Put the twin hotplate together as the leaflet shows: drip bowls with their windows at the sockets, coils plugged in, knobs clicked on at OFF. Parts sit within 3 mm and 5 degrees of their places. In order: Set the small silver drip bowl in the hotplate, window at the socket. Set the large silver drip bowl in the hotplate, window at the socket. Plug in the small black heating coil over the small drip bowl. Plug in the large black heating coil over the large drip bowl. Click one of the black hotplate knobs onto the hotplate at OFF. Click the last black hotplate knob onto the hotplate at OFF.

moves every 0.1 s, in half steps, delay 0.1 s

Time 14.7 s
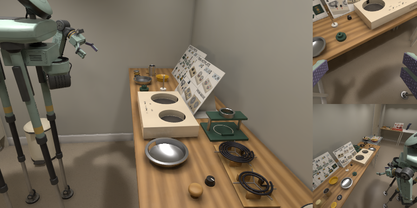C525 R399574589574564478464510407120e323620595

hold
B503503500
B511510500
B521519500
B529527501
B535533501
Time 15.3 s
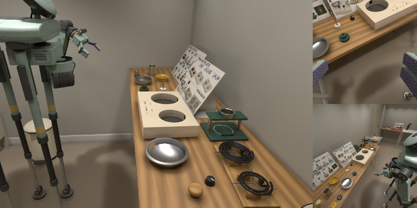C525 R405573597574564479464511407120e330620604

B537535500
B536533500
B531528500
B524522501
B514513500
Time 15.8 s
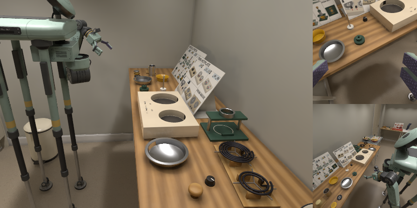C525 R420574617574564478464510407120e345620623

hold
hold
hold
hold
hold
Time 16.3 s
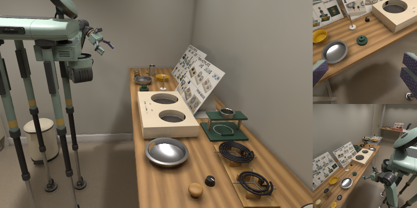C525 R421574617574564479464510407120e345620624

hold
R515510503495492509460e486482496
R533520507489482519460e483468498
R542524508486476524460
R543524509486474524460
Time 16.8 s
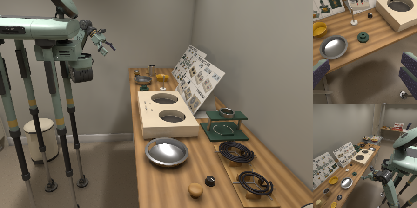C525 R427577619568571482474500403110e344614624

R543526509486474524465e491450505
R543526509486474524500e495448507
R540524509487472523500e497444505
R540524509489472522500e497436502
R540526509490472523500e498428501
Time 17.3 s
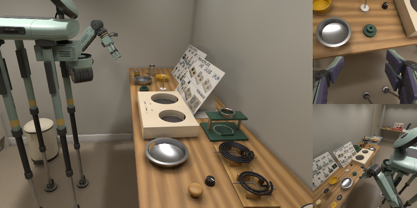C525 R438584621554583487500485401075e343599626

R539524510490470523500e505430503
R537524509492468522500e516438508
R535524508493470521500e523448510
R536522510495468519500e527444509
R533524509498466520500
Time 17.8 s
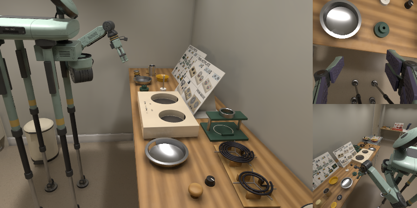C525 R449591623538592494532481407075e348582628

R530522509499468518500
R530522509499468518500
R527520509502466519500
R525520508505466516500
R522520511507466515500e538460503
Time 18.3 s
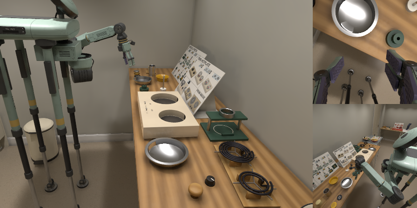C525 R456597626522598505562490422075e358567629

R521520514508466514500e543470506
R521520514510466513500
R518520513512464511500
R517520515513464510500e543486509
R514520514515466509500e547506517
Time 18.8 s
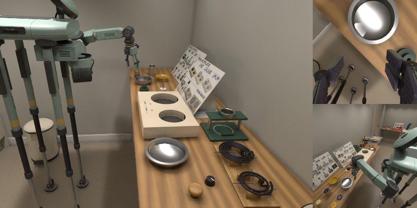C525 R461602629506598518584505446075e370559630

R514522517516466508500e544504514
R512520518518468506500e541494506
R511520517519468505500e541496506
R509520518521468504500e540504509
R508518519520468502500e538500506
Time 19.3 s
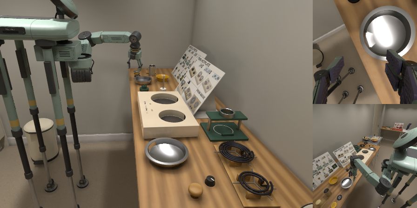C525 R465608634492594534596516477075e382560633

R508518519521468501500e539504507
R506520521522468503500e542502505
R506520521522470503500e544498501
R506518521524470501500e541506503
R505518519524470501500e544506504
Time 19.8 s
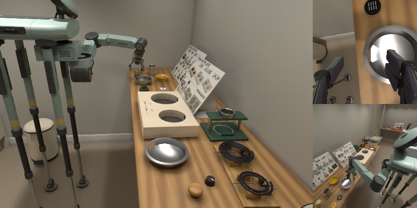C525 R467613640478585548598519510075e392561634

R505518519521472501500e542498498
R505514516520476502500e537482491
R502508509513484500500e524484491
Re508492497
R498500501500500500500
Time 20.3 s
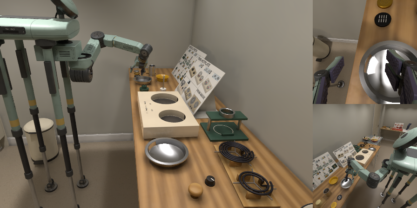C525 R467616643469577555594517530075e400558633

R500500500
R500502500500502500460
R498504501500506500460e491510505
R495508504500512500460e483518508
R494510505500514500500e479514506
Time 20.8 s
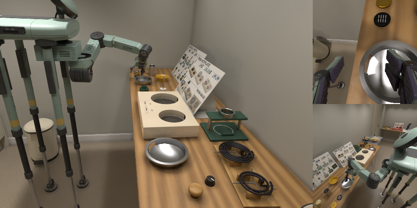C525 R467617644471577556595517525075e398560634

R495510507500514500500
R495508507500516500462
R494508505498516501500
R494508505500514500500
R495510507500514500500
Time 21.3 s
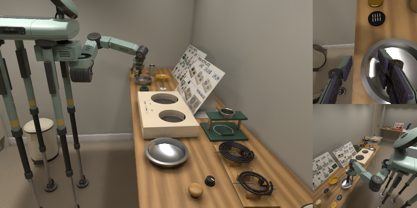C525 R465620645479577560598518512037e392561634

R495510507500514500500
R494510505500514500500
R494510505500514500500
R494510505499514498500
R495514504499510498500
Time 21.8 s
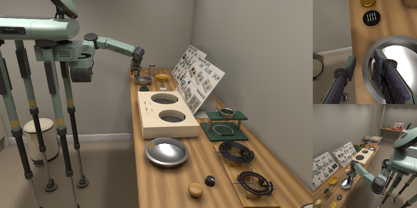C525 R464622647487578562598517499032e386563635

R498518504500506500500
R500526500
R500528500
R500518500
hold
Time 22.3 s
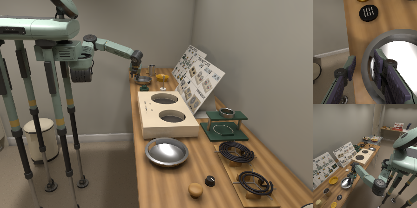C525 R464628647489578562598517496032e385565636

hold
R500500500500500500468
hold
hold
hold
hold
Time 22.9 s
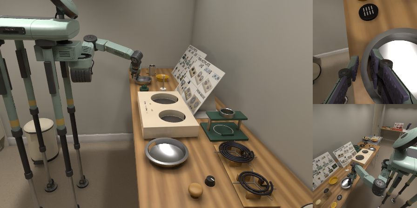C525 R464628647489578562598517496015e385565636

hold
hold
hold
R500498500
R500484500
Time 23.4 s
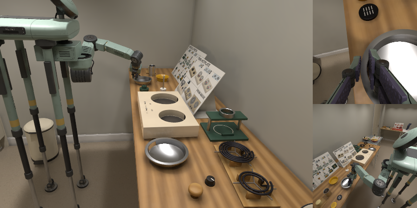C525 R464628647489578562598518496013e385565636

R500466500
R500448500
R500440500
R500448500
R500462500e496502501
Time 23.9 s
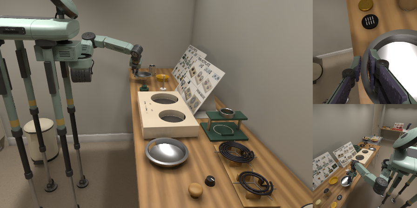C525 R464616647489578562598517496013e384560633

R500480500e498514507
hold
hold
R500500500
R502498496500502500500
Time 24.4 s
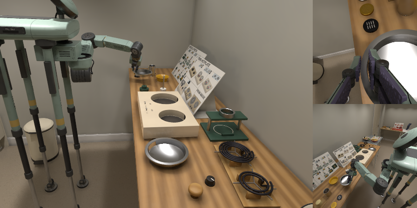C525 R464613647489578562598518496013e384561634

R509494480500510500500
R520490458500522500500
R531486439500532500500
R536482430499536498500
R539480423499538498500
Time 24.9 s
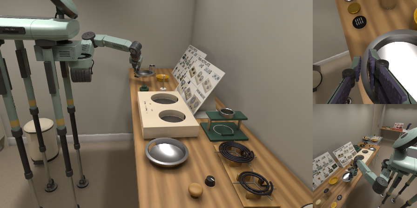C525 R470610635503578563595518475013e386560633

R539482420500536500500
R539482420500538500500
R540482422500538500500
R539484423499538498500
R539484423499538498500
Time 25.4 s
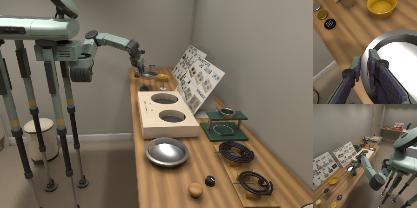C525 R480605613524577559581518443013e393557633

R537486427499538498500
R537486424500540500500
R537486424500540500500
R537486424499538498500
R537488424499538498500
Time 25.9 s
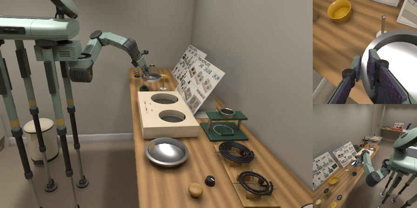C525 R490601593543577546556517419013e402557632

R537488424500538500500
R537488424500538500500e551522503
R535488426499538498500e562546507
R537490424499540498500e561542503
R535492426499538498500
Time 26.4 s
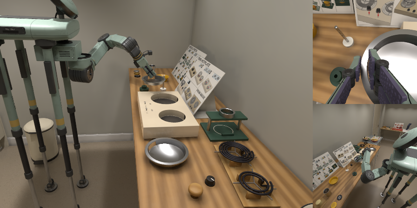C525 R500599572557577528523518404013e417563632

R534492424499538498500
R537492422500538500500
R539494423500538500500
R536494423499538498500
R536496420499540498500
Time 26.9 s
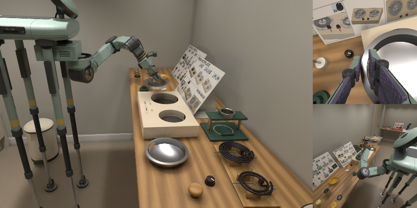C525 R509597551563577507489518402013e431565627

R536498420499540498500
R536498420497538500500
R536498420497538500500
R536502420499538498500
R538504419499538498500
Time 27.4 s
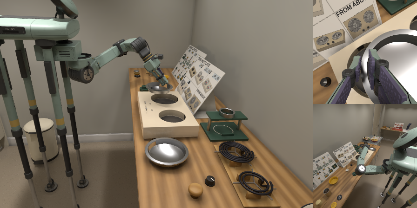C525 R519597530562577484455517412013e445569620

R536504420499538498500
R536506420499540498500
R535506421499540498500
R535506421498538501500
R536508423498538501500
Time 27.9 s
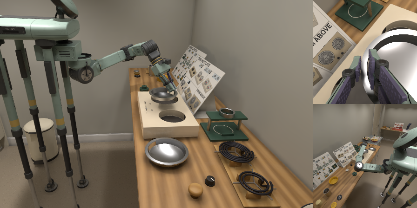C525 R529598508552577463427517434013e459575609

R536508423499538498500
R534508424499538498500
R533508425499536498500
R531514429499536498500
R527518435499538498500
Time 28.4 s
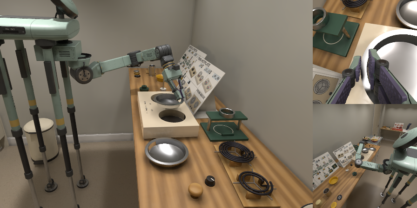C525 R538601487536577447408518464013e471582594

R521524450497534500500
R515526468498526501500
R508518484500516500500
hold
hold
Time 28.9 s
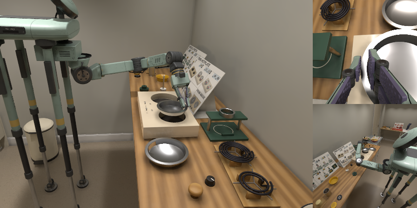C525 R541606479524576440403517483013e476587586

hold
R502512503499498498500
R504524505500498497500
R504534505500498497500
R502534503e499526506
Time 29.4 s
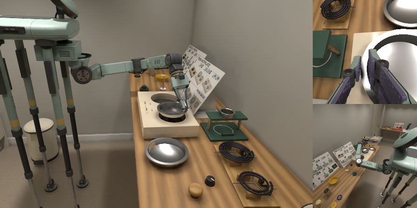C525 R542610480526576441404519482013e476590587

R502530503
R501526502
R500522500
R500516500
R500508500
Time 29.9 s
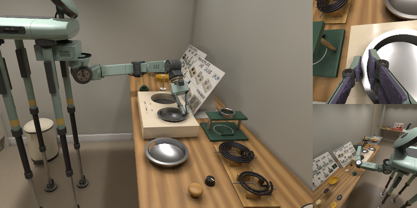C525 R542617480526576441404519482013e475594588

hold
hold
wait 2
R500500500499500498519
hold
R500500500500500500500
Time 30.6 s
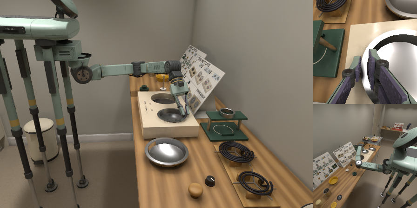C525 R542617480527575440404520482017e475595588

R500500500
hold
hold
R500490500
R500474500
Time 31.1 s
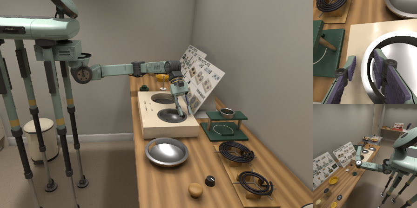C525 R542617480527576440404520482032e475594588

R500454500
R500434500
R500432500
R500446500
R500470500
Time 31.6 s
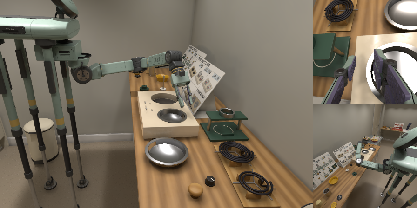C525 R542602480527576440404520482032e476586586

R500488500
R500496500
hold
hold
B500499500
B500496500
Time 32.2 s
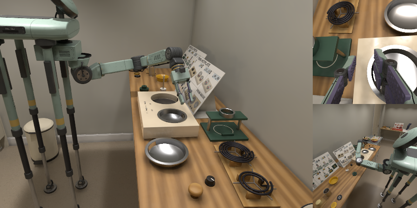C525 R542600480527576440404520482032e476585586

B499492500
B499488500
B500484500
B500479500
B500476500
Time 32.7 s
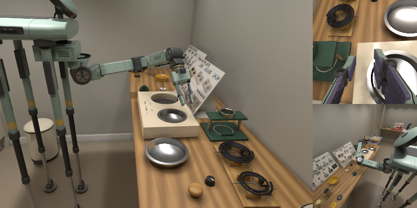C525 R543600474527576440404520482032e477585579

B500472500
B500470500
B499466501
B499464501
B499461500
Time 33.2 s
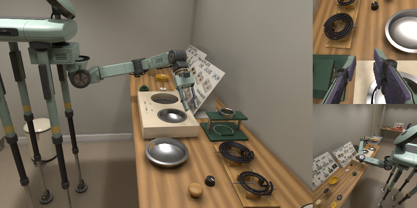C525 R545600458527576440404520482032e479585562

B499460500
B500459500
R500500500 B500457500
B499456500
B499456500
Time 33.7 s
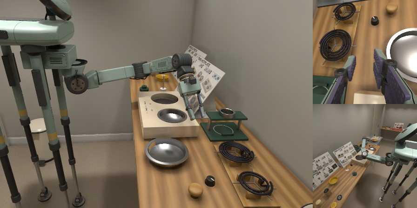C525 R549600436527576440404520482032e483585539

B499456501
B500455501
B500457500
B499459500
B499459500
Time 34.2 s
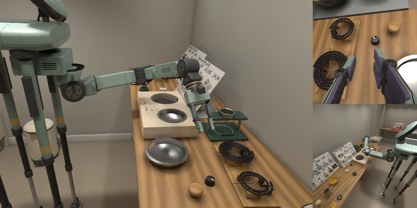C525 R552600413527576440404520482032e486585516

B499461500
B500464500
B500466500
B500469501
B499472500
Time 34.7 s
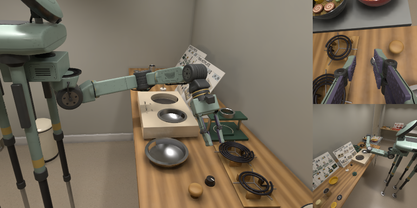C525 R556600394527576440404520482032e489585497

B499477500
B500481500
B500484500
B500488500
B500492500
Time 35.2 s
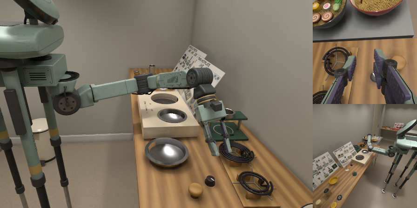C525 R557600382527576440404520482032e491585487

B500496500
hold
hold
R487500510500486500500
R476502522501472502500
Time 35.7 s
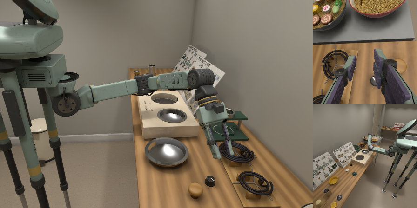C525 R557600381528576441404520480032e490585488

R471504528501464502500
R470506529501460502500
R470506526500462503500
R470508526500462503500
R471508528501462502500
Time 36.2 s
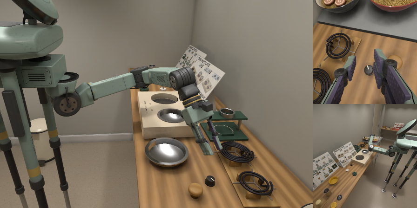C525 R549601389545576454416519449032e484577497

R470506526501462502500
R470506526502462503500
R470506526501462504500
R471506528500462503500
R471506528501460502500
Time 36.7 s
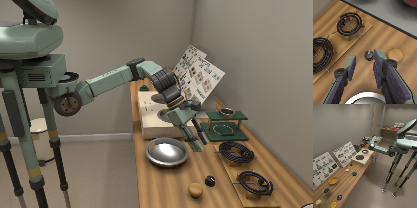C525 R541603396557577473439518423032e480568499

R470506526501460502500
R468506528501462502500e502480486
R468508528501462504500e512506486
R468508528501462504500e516510482
R470506526501462502500e509494480
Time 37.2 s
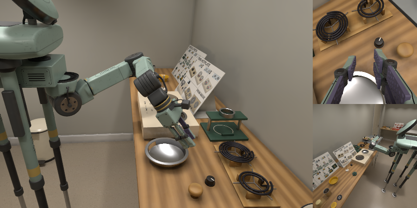C525 R533605404562579495470517406032e481565496

R468506528501460502500e505482478
R467508529501460502500
R468506528500460503500
R467506526500462503500
R467506529501462502500e497472480
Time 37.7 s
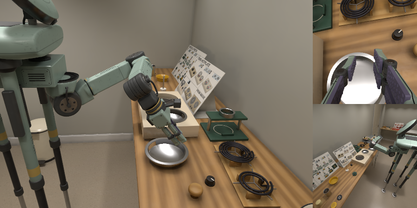C525 R524607411559579517505517402032e482561491

R467508529501460502500e495470481
R468506528500460503500
R466506527498460504500
R467506529500462503500
R468508528500462503500
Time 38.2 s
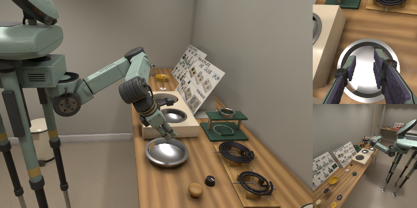C525 R515608419548580536540516410032e481556487

R469508525500462503500
R469508525500460503500
R470510524500462503500
R473516521500462503500
R478518517498462501500
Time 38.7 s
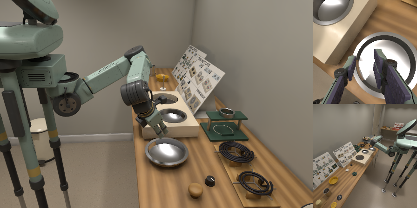C525 R507611426531581549569517429032e482555486

R484522512500464500500
R489522509500468500500
R495514504500480503500
hold
R500502500500500500500
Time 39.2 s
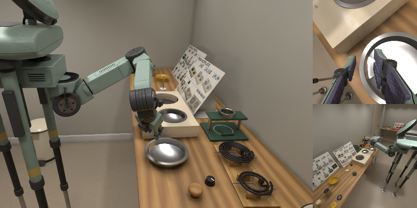C525 R504616429516582555585518450032e483556484

hold
R500502500
R495510504
R491520507500502500500
R487528510500504500500
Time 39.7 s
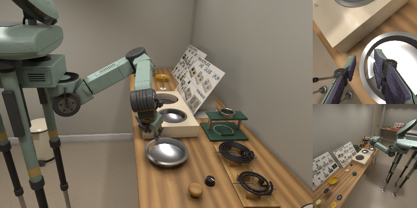C525 R503617429516582555584517449032e483557485

R487532510
R491534507500502500500
R497532505
R498526501
R500524500
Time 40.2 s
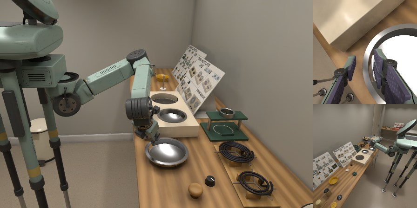C525 R501625431518581555583517448032e484560486

R500514500
R500504500
hold
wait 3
R500502500
R500504500
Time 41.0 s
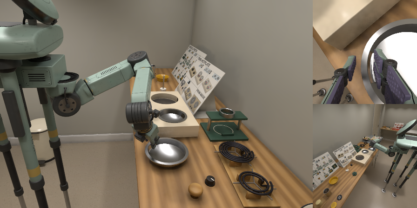C525 R501628431518582555583517448032e484561486

hold
hold
hold
R500500500500500500468
hold
hold
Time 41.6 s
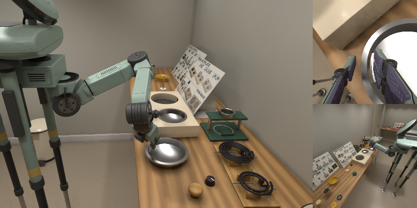C525 R501629431518582555583517448029e484561486

hold
hold
hold
hold
hold
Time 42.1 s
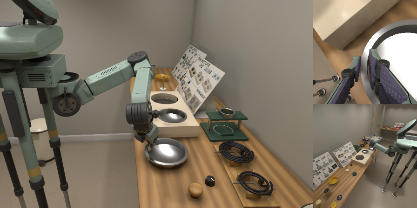C525 R501629431518582555583517448014e484561486

R500492500
R500476500
R500456500e491486505
R500442500
R500442500
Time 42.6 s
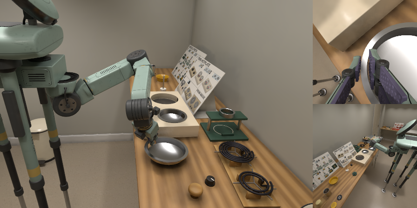C525 R501622431518582555583517447014e482558487

R500452500
R500472500
hold
hold
hold
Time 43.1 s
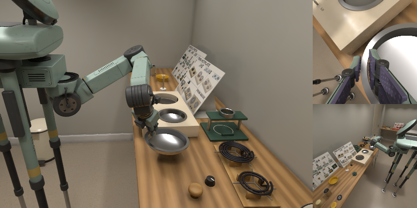C525 R501614431517582555583518448013e481555487

R508492519499512498500
R517484540499526498500
R520480553499532498500
R522478557500536497500
R523478558500538497500
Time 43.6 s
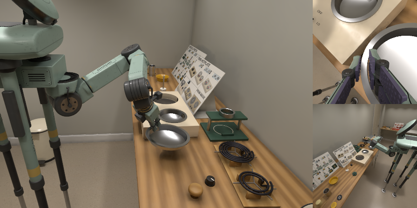C525 R505610440528582550572516433013e472555501

R522480559500538497500
R522480559500538497500
R522480559500538497500
R522482559502538499500
R522484557502538499500e420528564
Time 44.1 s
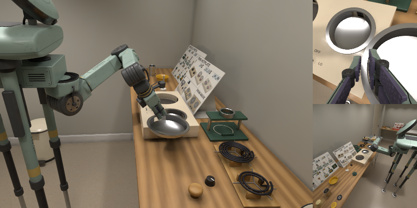C525 R511605456546581537544515411013e455563522

R522484557500538497500e410518557
R521482558500538497500e410530554
R519484556500538497500
R523486558499538498500
R523486558499538498500
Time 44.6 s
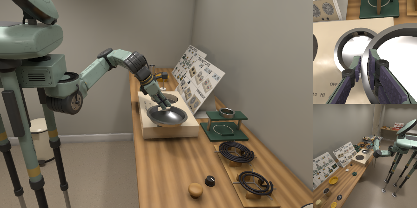C525 R517601471557580518510516402013e433573535

R521488558500538497500
R521490558500538497500
R521490558499538498500
R522492559499538498500
R521492562500538497500
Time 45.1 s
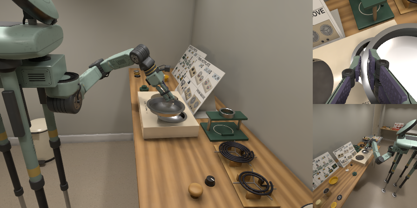C525 R523598487560580497475515404013e421589541

R521496562500538497500
R523498561499538498500
R523500561499538498500
R522502559499538498500
R520504561499538498500
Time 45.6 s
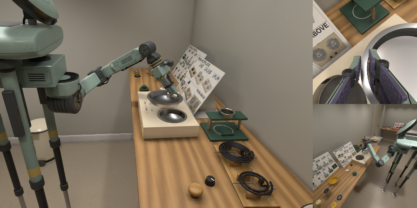C525 R529597503556579475443515419013e422598541

R521508562499538498500
R520510561500536497500
R520510561502536499500
R520510561500538500500
R521510558500538500500
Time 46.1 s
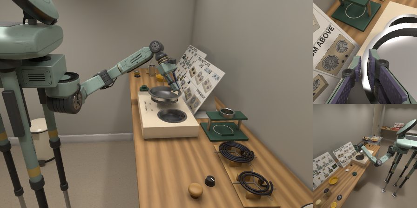C525 R534599520544578455418515444013e432599538

R520516553502536499500
R517520548502536499500
R511524537500534500500
R509526524500528500500
R504518512503516500500
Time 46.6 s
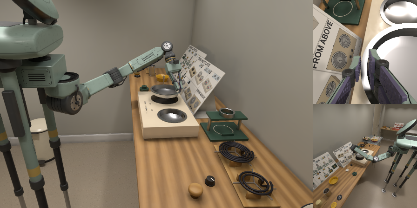C525 R538605533528577442405515475013e447594533

hold
R498500501501500502500
hold
hold
R499516498500502497500
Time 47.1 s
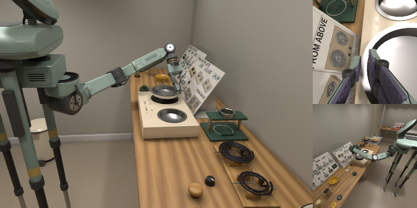C525 R539606534525577441403515479013e448593532

R494532499499502496500
R496542501498500497500
R497538500499500498500
R499532498
R498522501
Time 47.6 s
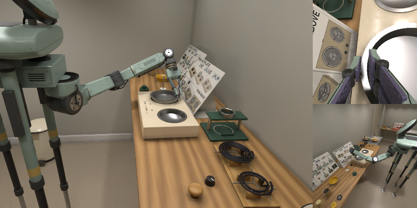C525 R538615533527576441404518480013e445601534

R498510501
R500502500
hold
hold
R500500500500500500518
hold
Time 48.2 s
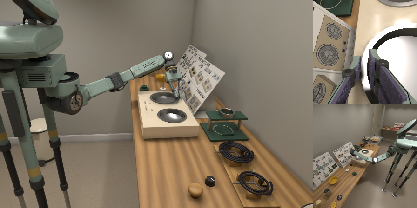C525 R538617534527576441404518480013e444601534

hold
hold
hold
hold
R500488500
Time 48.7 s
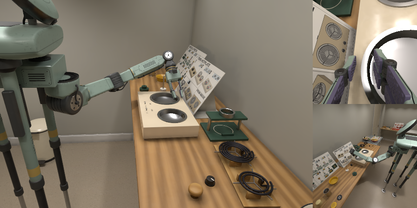C525 R538617534527576441404518480031e444601534

R500464500
R500434497500492500500
R503410490498480501500
R508398478497470502500
R516400462497466502500
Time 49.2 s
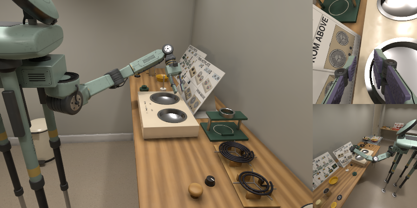C525 R538602532532576443406517470031e444593535

R522408441497466502500
R525422426496466501500
R530438415496466501500
R532450408496468501500e496472498
R532462403497470500500
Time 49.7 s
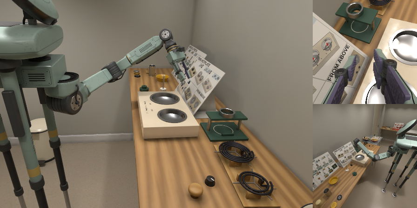C525 R545581514547575454420514442031e442584535

R534468401497470500500
R534470399496470501500
R534472401496472501500
R534476399497472500500
R535480396497472500500
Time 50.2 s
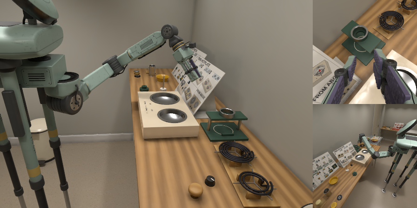C525 R554572487557575466439512422031e447573530

R534486399496470498500
R534492399496470498500
R535496396496470501500
R535502396496470501500e562470443
R536506397496470498500e573490437
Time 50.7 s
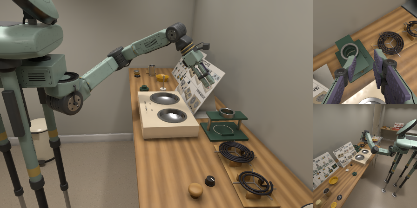C525 R563569459564575481462509408031e459561518

R536512394496470498500e582506430
R535516400499470498500e576498422
R534520399499470498500e572500414
R533524400498470497500e570506405
R533530400496472498500e562504402
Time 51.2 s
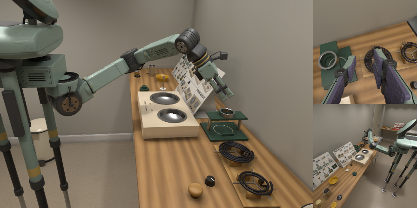C525 R572573430568574498490507401031e480561495

R534532401496472498500e552498395
R533534400498470497500e546498387
R530544407499470498500
R528556414498468497500
R526572423498466497500
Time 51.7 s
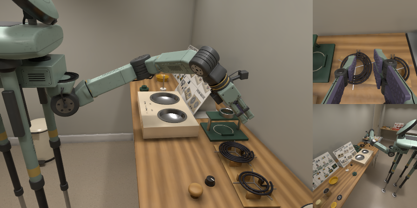C525 R581583404567573515518504402031e492563464

R520584438498466497500
R515596455496466498500
R510604471498466497500
R506594485499472498500
R501574494499480498500
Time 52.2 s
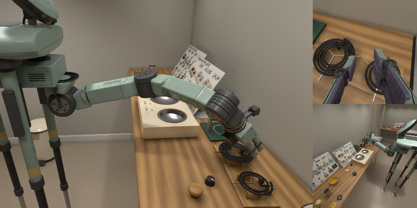C525 R585608391561572534548501412031e496575442

R500546500499488498500
R498520501
hold
hold
hold
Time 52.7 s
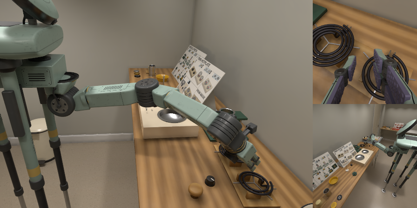C525 R585616390559572537554500416031e496578441

R502510499500500500507
R502518499
R499522498
R499522498501500502500
R500526500
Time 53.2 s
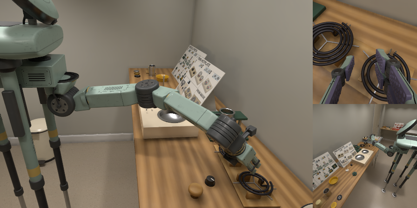C525 R585619390558572538554500416039e497580441

R502528499
R500526500
R499524498
R500516500
R500506500
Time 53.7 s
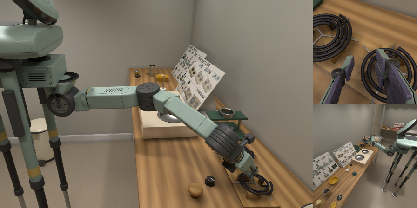C525 R585626390558572538554500416038e497583441

hold
hold
R500500500500500500481
hold
hold
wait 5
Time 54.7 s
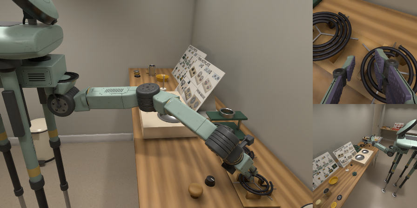C525 R585626390558572538554500416032e497583441

hold
hold
R500496500
R500476500
R498450504
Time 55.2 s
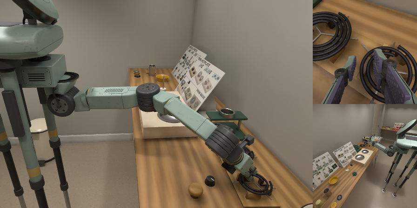C525 R585626390558572538554501416031e497582441

R483430521499498498500
R466424545e495450558
R451440567500496500500e492452586
R442462582e487464600
R437480588498496501500e484474605
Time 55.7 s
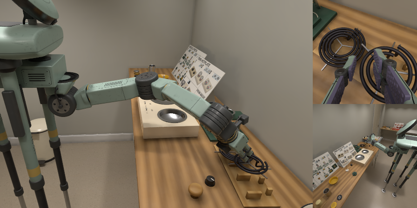C525 R577609401558572539555500417031e495571458

R436488590498496501500
R433492592501496502500
R433494589501496502500
R433496592
R431494593498496501500
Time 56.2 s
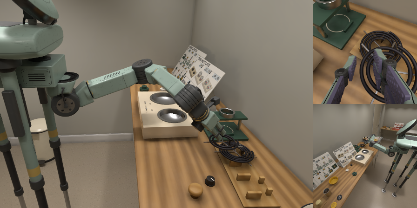C525 R560607425558572540557500418031e487566486

R434494591498494501500
R436494590
R434494591501496502500
R431494590
R433494589500496500500
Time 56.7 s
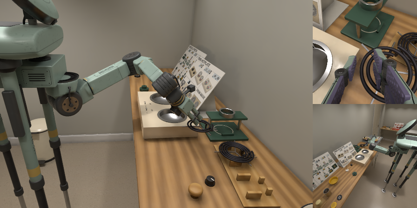C525 R542605449556572541559500419031e470565510

R434496591
R434496591501496502500
R433498592
R435502588500496500500
R439508584e389500550
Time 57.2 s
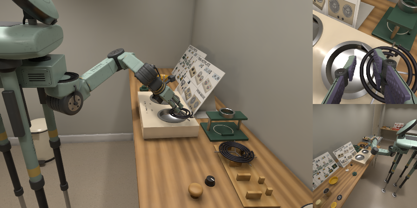C525 R524604474555572542561500421031e445568529

R453516563498496501500e408492532
R468522541
R487516518
hold
R498500501
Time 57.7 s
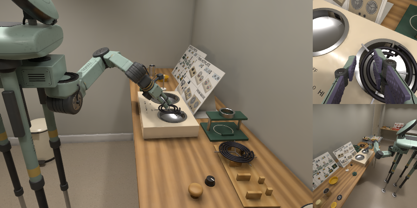C525 R516608486554572543562500422031e432568534

hold
hold
hold
R500512500
R500526500500502497500
R502530499
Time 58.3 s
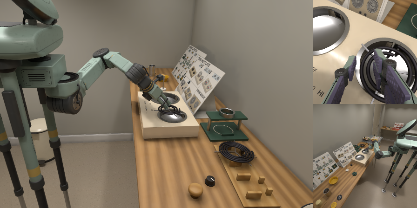C525 R516611486555572543562500422031e432569535

R502528499
R507518499
R512508503
R517502505
R518500503
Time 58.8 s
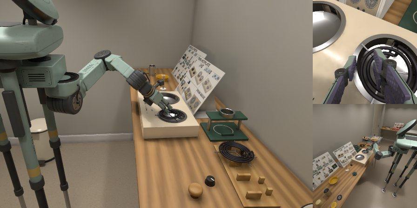C525 R518615486555572542561500421031e433571535

R518498503
R517498502
hold
hold
hold
R500500500500500500500
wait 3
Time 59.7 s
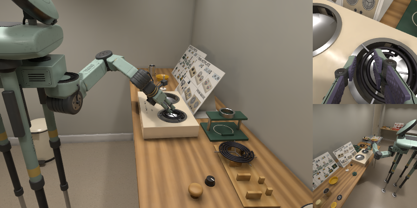C525 R521615487555572542561500421031e435571534

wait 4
R500500500500500500514
R500500500500500500508
hold
hold
R500494500
R503474500500500497500
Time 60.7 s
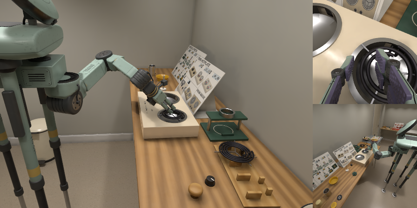C525 R521615487555572542561500421039e435571534

R508452497
R523436481
R546436461501502502500
R566460442501504502500
R579488432500504500500
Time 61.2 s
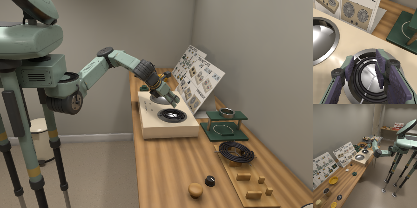C525 R528602481556572542560500420039e445564528

R584508428
R582516427499504498500
R584518426
R582518427500504500500
R582518427
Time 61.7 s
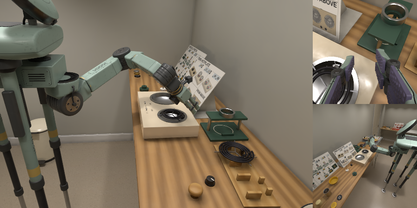C525 R550604461556572540558500419039e468563511

R584518426500504497500
R582520427500504497500
R582522430499504498500
R582526430499506498500
R574530436
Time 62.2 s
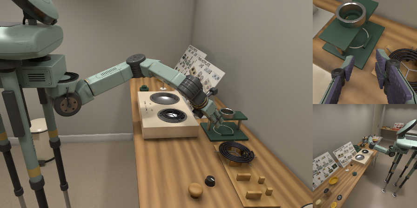C525 R572609442557572539556500417039e486568489

R554536452
R532534472
R514520489
hold
R500500500500502500500
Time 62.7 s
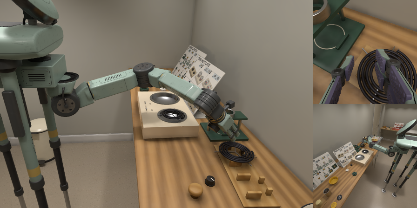C525 R582616433558572538555500417039e491572480

R500502500500502500500
hold
R498502501500500500514
R498508501
R500516500
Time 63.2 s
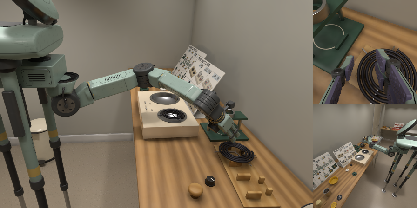C525 R582616433558572538554500416040e491573481

R501520502
R500522500
R498524501
R498526501
R500530500
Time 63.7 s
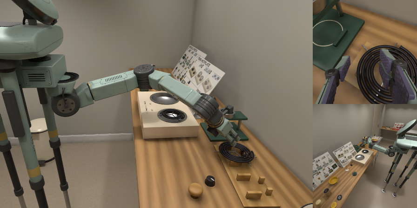C525 R582622433558572538554500416053e491575481

R500528500
R500516500
R500506500
hold
hold
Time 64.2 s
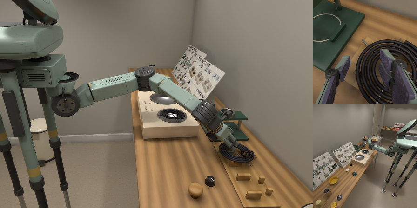C525 R582627433558572538555500416053e492577482

R500500500500502500481
hold
hold
hold
hold
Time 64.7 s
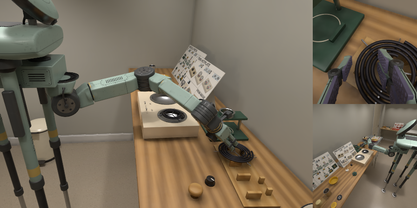C525 R582626433559572537554500416046e491577482

hold
hold
hold
R500496500
R500476500
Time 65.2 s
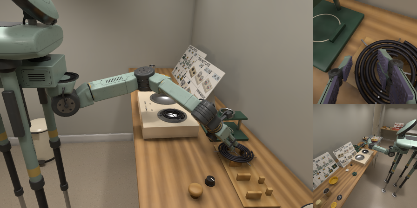C525 R582626433558572537554500416045e491577482

R498448501
R493418508499498498500
R487402518
R475404536499496498500
R463418553
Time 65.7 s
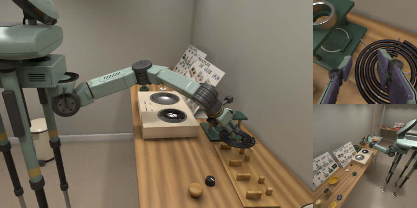C525 R579606437558572538555500416045e487567485

R452440569
R444456580500498500500
R440476586500496500500
R439484590
R440492589
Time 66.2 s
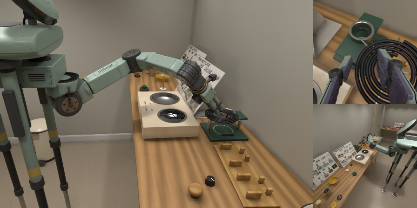C525 R564596458558572539556499417045e473561505

R439492590500496500500
R437492588
R437492588
R437494591
R437494591498496501500
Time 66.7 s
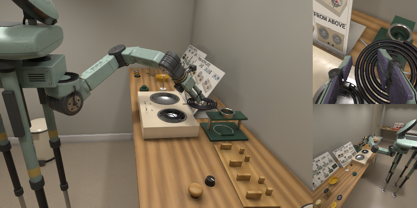C525 R548594482558572540557499418045e451561523

R437492588
R437492588500496500500
R437492588e410526541
R437492588
R437492591500496500500
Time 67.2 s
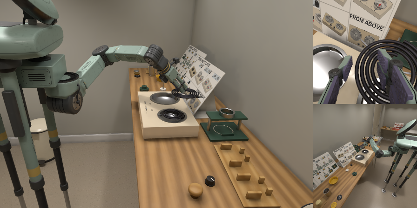C525 R531592506556572541559500419045e426566535

R439492587
R437496588
R439500587
R439514587500496500500
R444532580
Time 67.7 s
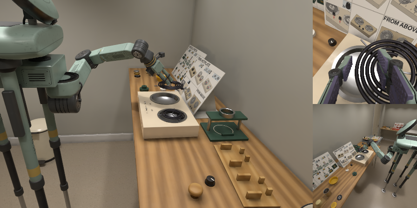C525 R515592530556572542561500420045e402575539

R454556565500496500500
R465570549
R482566525499498498500
R493550511
R498526501
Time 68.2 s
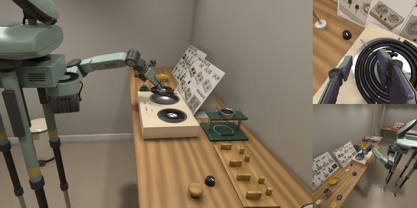C525 R507608541555572543562499422045e390587540

hold
hold
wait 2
R499500498
R499510498
R500524500500502503500
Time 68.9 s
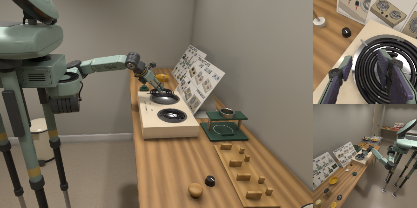C525 R507610541555572543562499422045e389589540

R502528499
R502524499
R507516499
R513508500
R517502502
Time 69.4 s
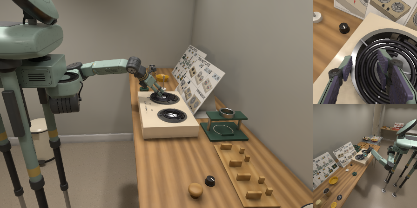C525 R509615541554573543562500421045e391591540

R515498503
R517496502
R515498503
R510498503
hold
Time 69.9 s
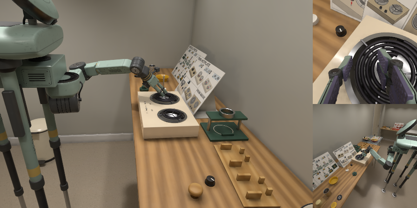C525 R512616542554573542561501421045e394590541

hold
R500500500500500500500
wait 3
R500500500500500500514
R500500500500500500508
hold
hold
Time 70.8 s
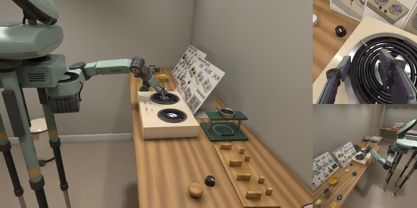C525 R512615542554573542561501421053e394590541

R500490500
R503466500500500497500
R503440500500504497500
R502412499500514500500
R502394499498522501500
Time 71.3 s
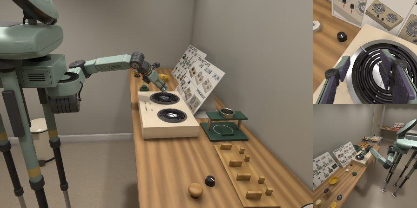C525 R513603542556573540558500418053e395585540

R500390500498524501500
R500390500500526503500
R497390500500526503500
R494390499498526501500
R487390500498528501500
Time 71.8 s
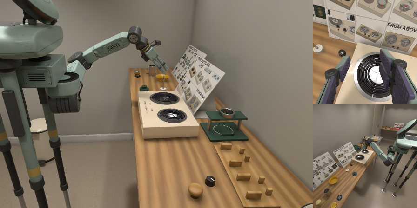C525 R512573541562574525537500407053e397574539

R479402506500528503500
R470432516500528503500
R471472531500530503500
R494526551500532503500
R519566562500532503500
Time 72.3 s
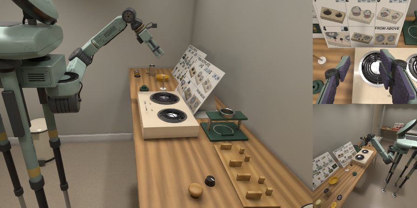C525 R506560548565576506509500400053e399573539

R533586563500530503500
R536588561500528503500
R536584558501526502500
R536586558502524503500
R538590557502524503500
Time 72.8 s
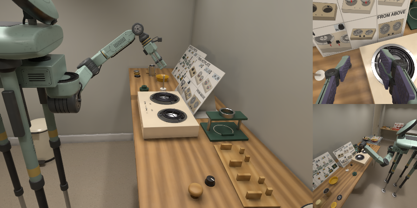C525 R516584564562578488482500402053e409587541

R537590553501526502500
R533592551501526502500
R529596546502524503500
R524598537502524503500
R518592526501522502500
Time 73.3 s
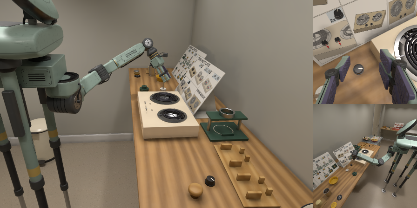C525 R524609577555579474458499409053e425594540

R510576515503518500500
R503548508503512500500
R501522502
R500506500501500502500
hold
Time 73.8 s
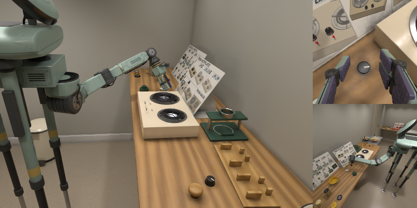C525 R526621578552580469449500414053e429598539

hold
hold
R500508503500500500491
R500516503
R500522503
R498522504
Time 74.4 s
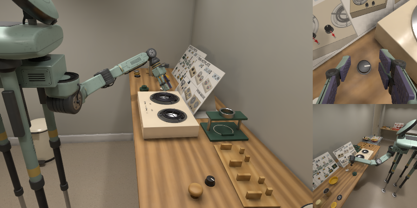C525 R526623579552580469450500414045e429599539

R497524502
R498528501
R500530500
R502526499
R500516500
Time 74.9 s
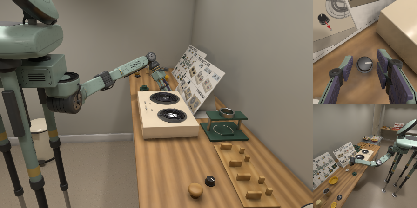C525 R525630579552580469450500414044e428603539

R500506500
hold
hold
R500500500502500499472
hold
hold
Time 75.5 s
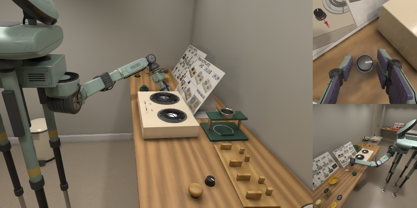C525 R525631579552580470450500414043e427604539

hold
hold
hold
hold
hold
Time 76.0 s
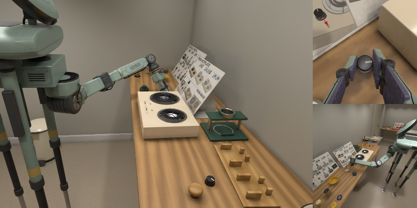C525 R525631579552580470450501414027e428604539

hold
hold
R500486500
R500464500
R500450497500492500500
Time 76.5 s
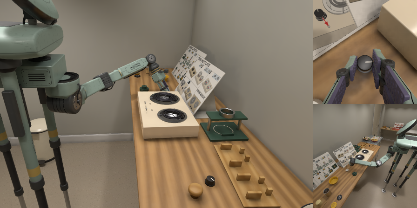C525 R525629580553580470450501414027e428602539

R498444494498476501500
R494446489498466501500
R491452482500464500500e447506507
R488458472500462500500e443510505
R485462466499462498500
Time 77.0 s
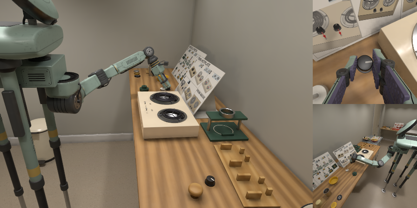C525 R524615576558580484474500404027e416601541

R482466461499464498500
R479470455497462500500
R477472452498462501500
R477476452498464501500
R477476449498464501500
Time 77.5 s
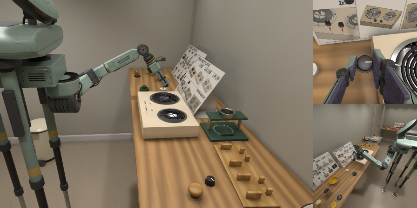C525 R519607565560580506509500400027e403599542

R476478447500462500500
R475480446500462500500
R476484447497462500500
R476484447497462500500
R474488449498464501500
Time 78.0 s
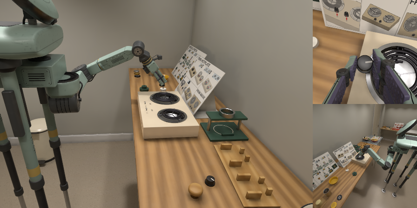C525 R512601551555579526543500410027e397591541

R475492446498462501500
R476496447498462501500e517468499
R476498447498462501500
R475498446498462501500
R474502444500462500500e518430491
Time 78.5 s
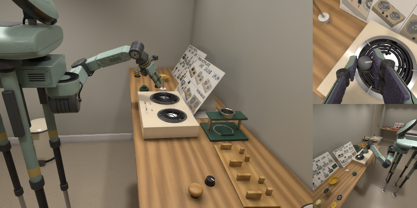C525 R505600536543580543572499430027e401582540

R475506443500464500500e518416483
R474508444498464501500e521412478
R474512444497462502500e537428479
R474512444498462501500e546448484
R475514446498462501500
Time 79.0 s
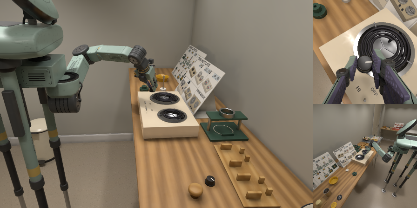C525 R498602521525580555591500459027e408562536

R476516450498462501500
R478520453500462500500
R482524461500464500500
R485528471498468501500
R492524483498476501500
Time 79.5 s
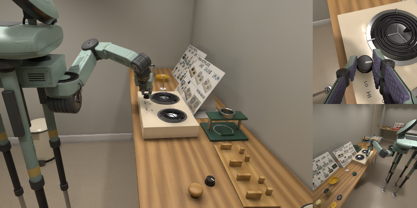C525 R492607509505579561600499492027e422556532

hold
R499502498
hold
hold
R502502499500498500500
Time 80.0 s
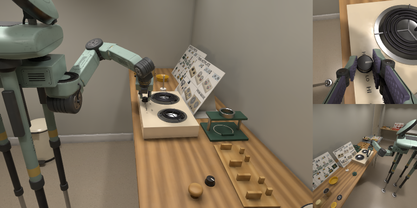C525 R491609507500580560600500500027e424556532

R502506499
R502510499
R499510498
R499510498
R500510500
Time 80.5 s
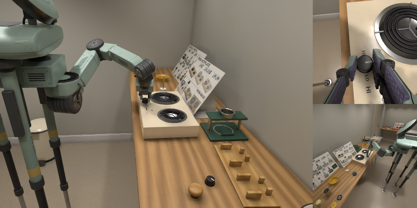C525 R491611507500580561600500501027e425557532

R500510500
R500508500
R500508500
R500510500
R500510500
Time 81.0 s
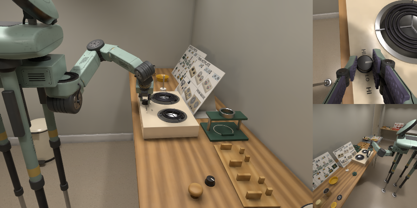C525 R491614507500580561600500501027e426558532

R499508498499500498500
R500500500500500500500
R500498500
R500498500499500498500
hold
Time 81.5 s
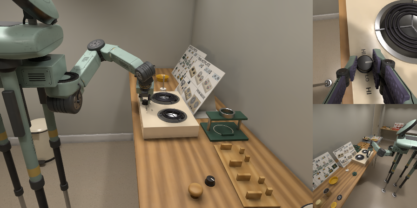C525 R491614507499579561600500501027e426557532

hold
hold
R499498498499500498517
R499496498
hold
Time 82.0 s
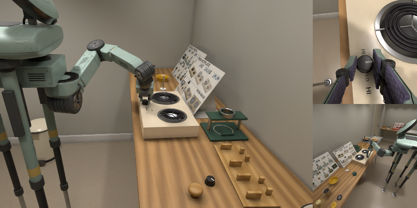C525 R491613507500580560600500501034e425557532

hold
R500500500
R500486500
R500464500
R507446487502508499500
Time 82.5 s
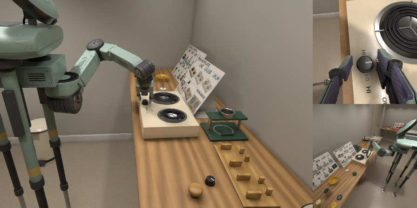C525 R491610507500580560600499501044e424556531

R517434466502522499500
R531446439501530502500
R545472421501532502500
R552492408502532499500
R549504407502530499500e578494469
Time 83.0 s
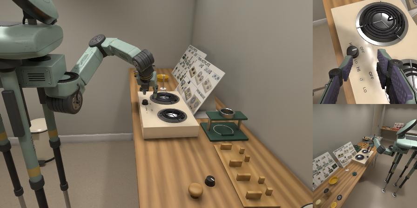C525 R500599490515579559597499476044e434550525

R550510406502528499500
R550514406500526500500
R549516407499528498500
R549514407499528498500
R550514406499528498500
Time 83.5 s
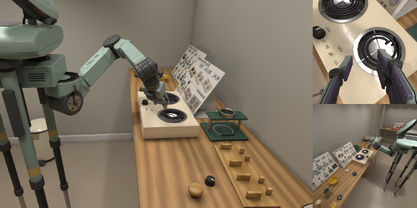C525 R513602464531579554587499451044e455548513

R549514407500526500500
R552514405500528500500e566510445
R550514406499528498500
R549516407499528498500
R549514405500528497500e556520442
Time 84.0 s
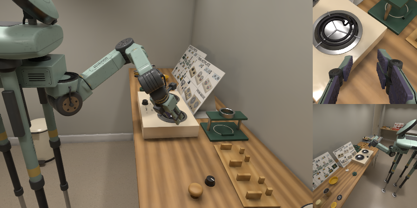C525 R526606439543578545573500431044e472550497

R551514403500528497500e562544446
R550516406499528498500e556544448
R550516406499528498500e545530444
R549514407499528498500
R550516406499528498500
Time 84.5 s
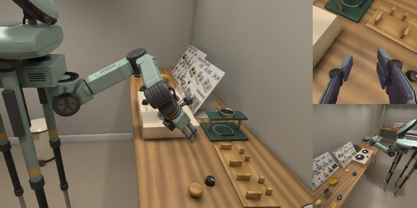C525 R539610413553578533553500415044e486558480

R552518405499528498500
R549520407500528497500
R549524410500530497500
R538528429499526498500
R527532453499522498500
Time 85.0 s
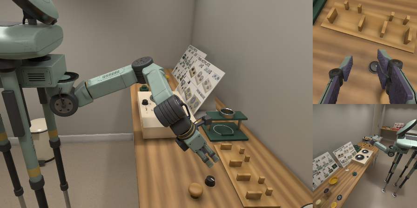C525 R551615389560577520531500405044e492564465

R514524476499514498500
R507512492
hold
hold
hold
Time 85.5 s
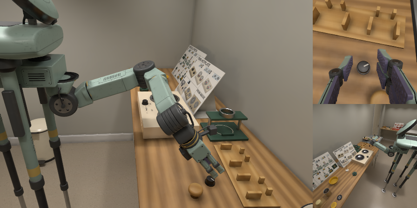C525 R553619386562577516525500403044e493566464

hold
hold
R501502502
hold
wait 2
R498516501
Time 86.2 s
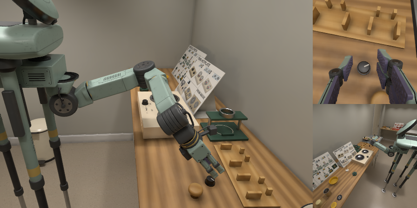C525 R553619386562577516525499403044e493566464

R500532503
R502540503
R501540502
R500538500
R500532500
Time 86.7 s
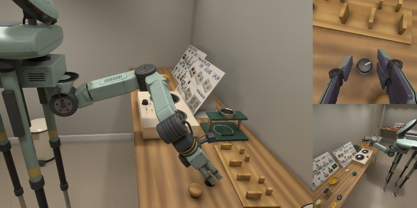C525 R554628386562577516525499403044e494571464

R500520500
hold
hold
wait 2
R500498500501502502472
hold
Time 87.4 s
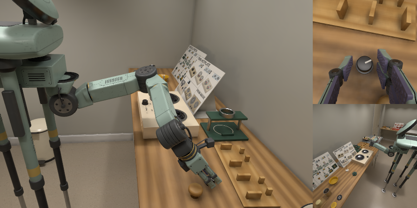C525 R554631386562577516525500403044e495572464

R500500500500500500500
hold
hold
hold
hold
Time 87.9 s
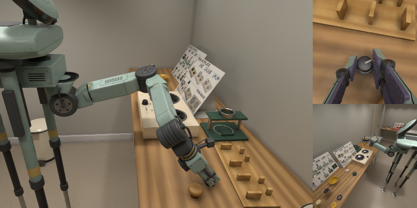C525 R554631386561577516525500403027e495572464

hold
R500488500
R500466500
R493442513500492500500
R479426535500480500500
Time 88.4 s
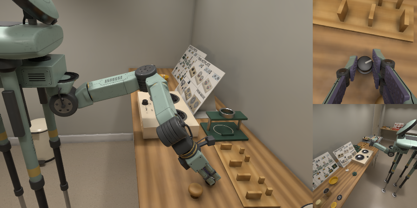C525 R553626387561577516525500403027e494568465

R466430557500474500500
R454450577500472500500
R445470592500472500500
R444482596501472502500
R442486597501472502500
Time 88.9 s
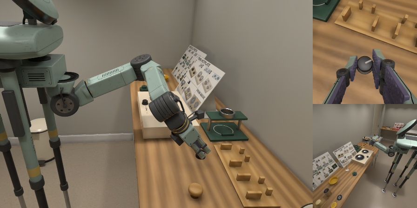C525 R542612405557577529547498411027e487559478

R442490597501474502500
R444492596501474502500
R442492597501474502500
R442490597501474502500
R442490597500474500500
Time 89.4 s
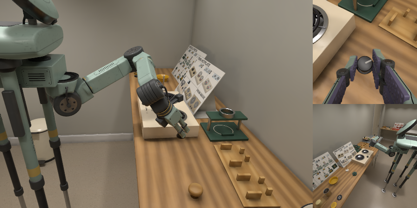C525 R527609431549577541565498424027e476555496

R440492599500474500500
R441492596501474502500e446500564
R442492597501474502500
R442492597501474502500
R441492596501474502500
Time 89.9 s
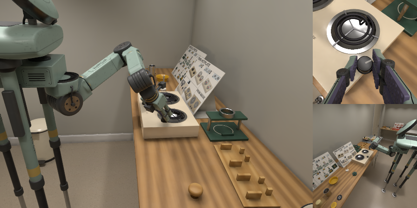C525 R512606457539577550581498441027e459555514

R442492595503474500500
R441498596503474500500
R442502595500472500500e403486542
R451510580500474500500e413482529
R465518556501480502500
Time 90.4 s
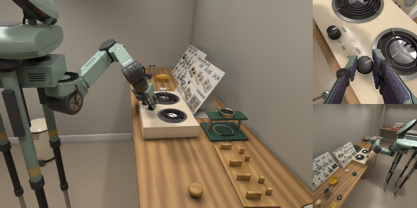C525 R496606482526577559593498462027e436553526

R482518529501488502500
R494510512500494500500
hold
hold
hold
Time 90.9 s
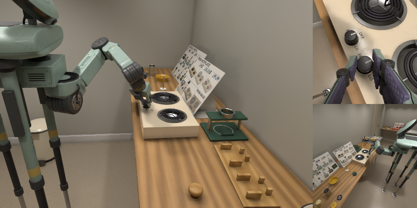C525 R493608488521577560595498469027e433554528

R500502500
R500506500500500503500
R501510502
R501512502
R500510500
R500510500
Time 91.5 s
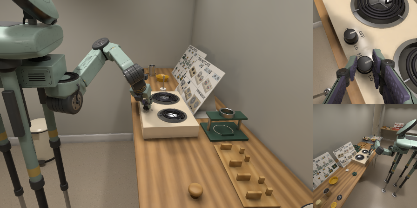C525 R493611488520577560595499469027e434555528

R500510500
R500510500
R500510500
R500510500
R500508500
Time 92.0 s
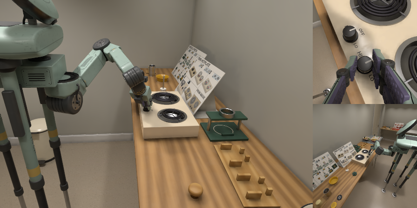C525 R493613488520577561595499469027e435555528

hold
R498508501
hold
hold
R500498500
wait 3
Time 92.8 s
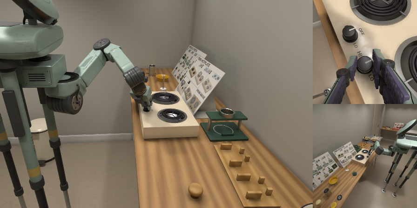C525 R493613488520577560595500469027e435555528

hold
hold
R498496501500500500517
hold
hold
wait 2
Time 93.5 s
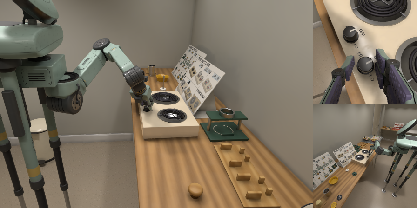C525 R493613488520577560595500469044e435555528

hold
R500486500
R500464500
R496442498496506501500
R491428495487516506500
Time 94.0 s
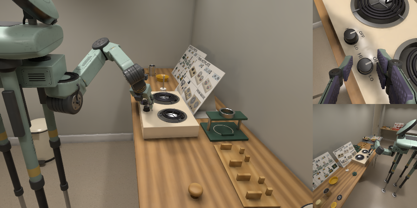C525 R493607488520577560595500469044e432553528

R485422494479524509500e446504515
R484426492476526512500e442496511
R485432491477524510500e457498506
R487442493482520509500e470500504
R492462496488514507500e480496501
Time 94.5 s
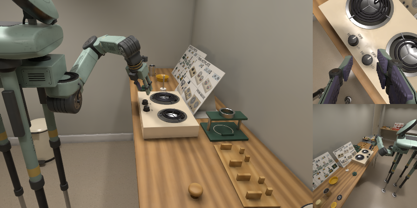C525 R489588486524589539586499449044e419554531

R496484498e489494499
R499498498498502501500e497496500
hold
hold
hold
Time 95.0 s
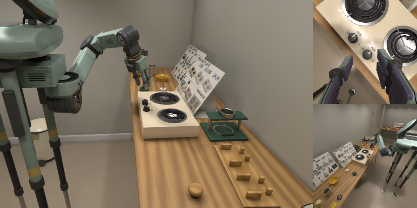C525 R488584485523591534584499445044e418553531

hold
hold
hold
hold
hold
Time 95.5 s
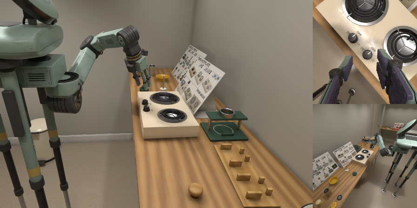C525 R488584485523591535584499445044e418553531

hold
hold
hold
hold
hold
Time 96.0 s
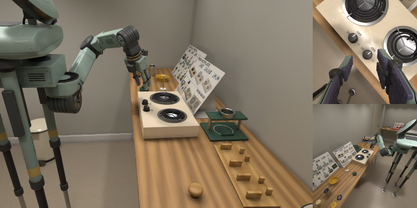C525 R488584485523591535584499445044e418553531

done
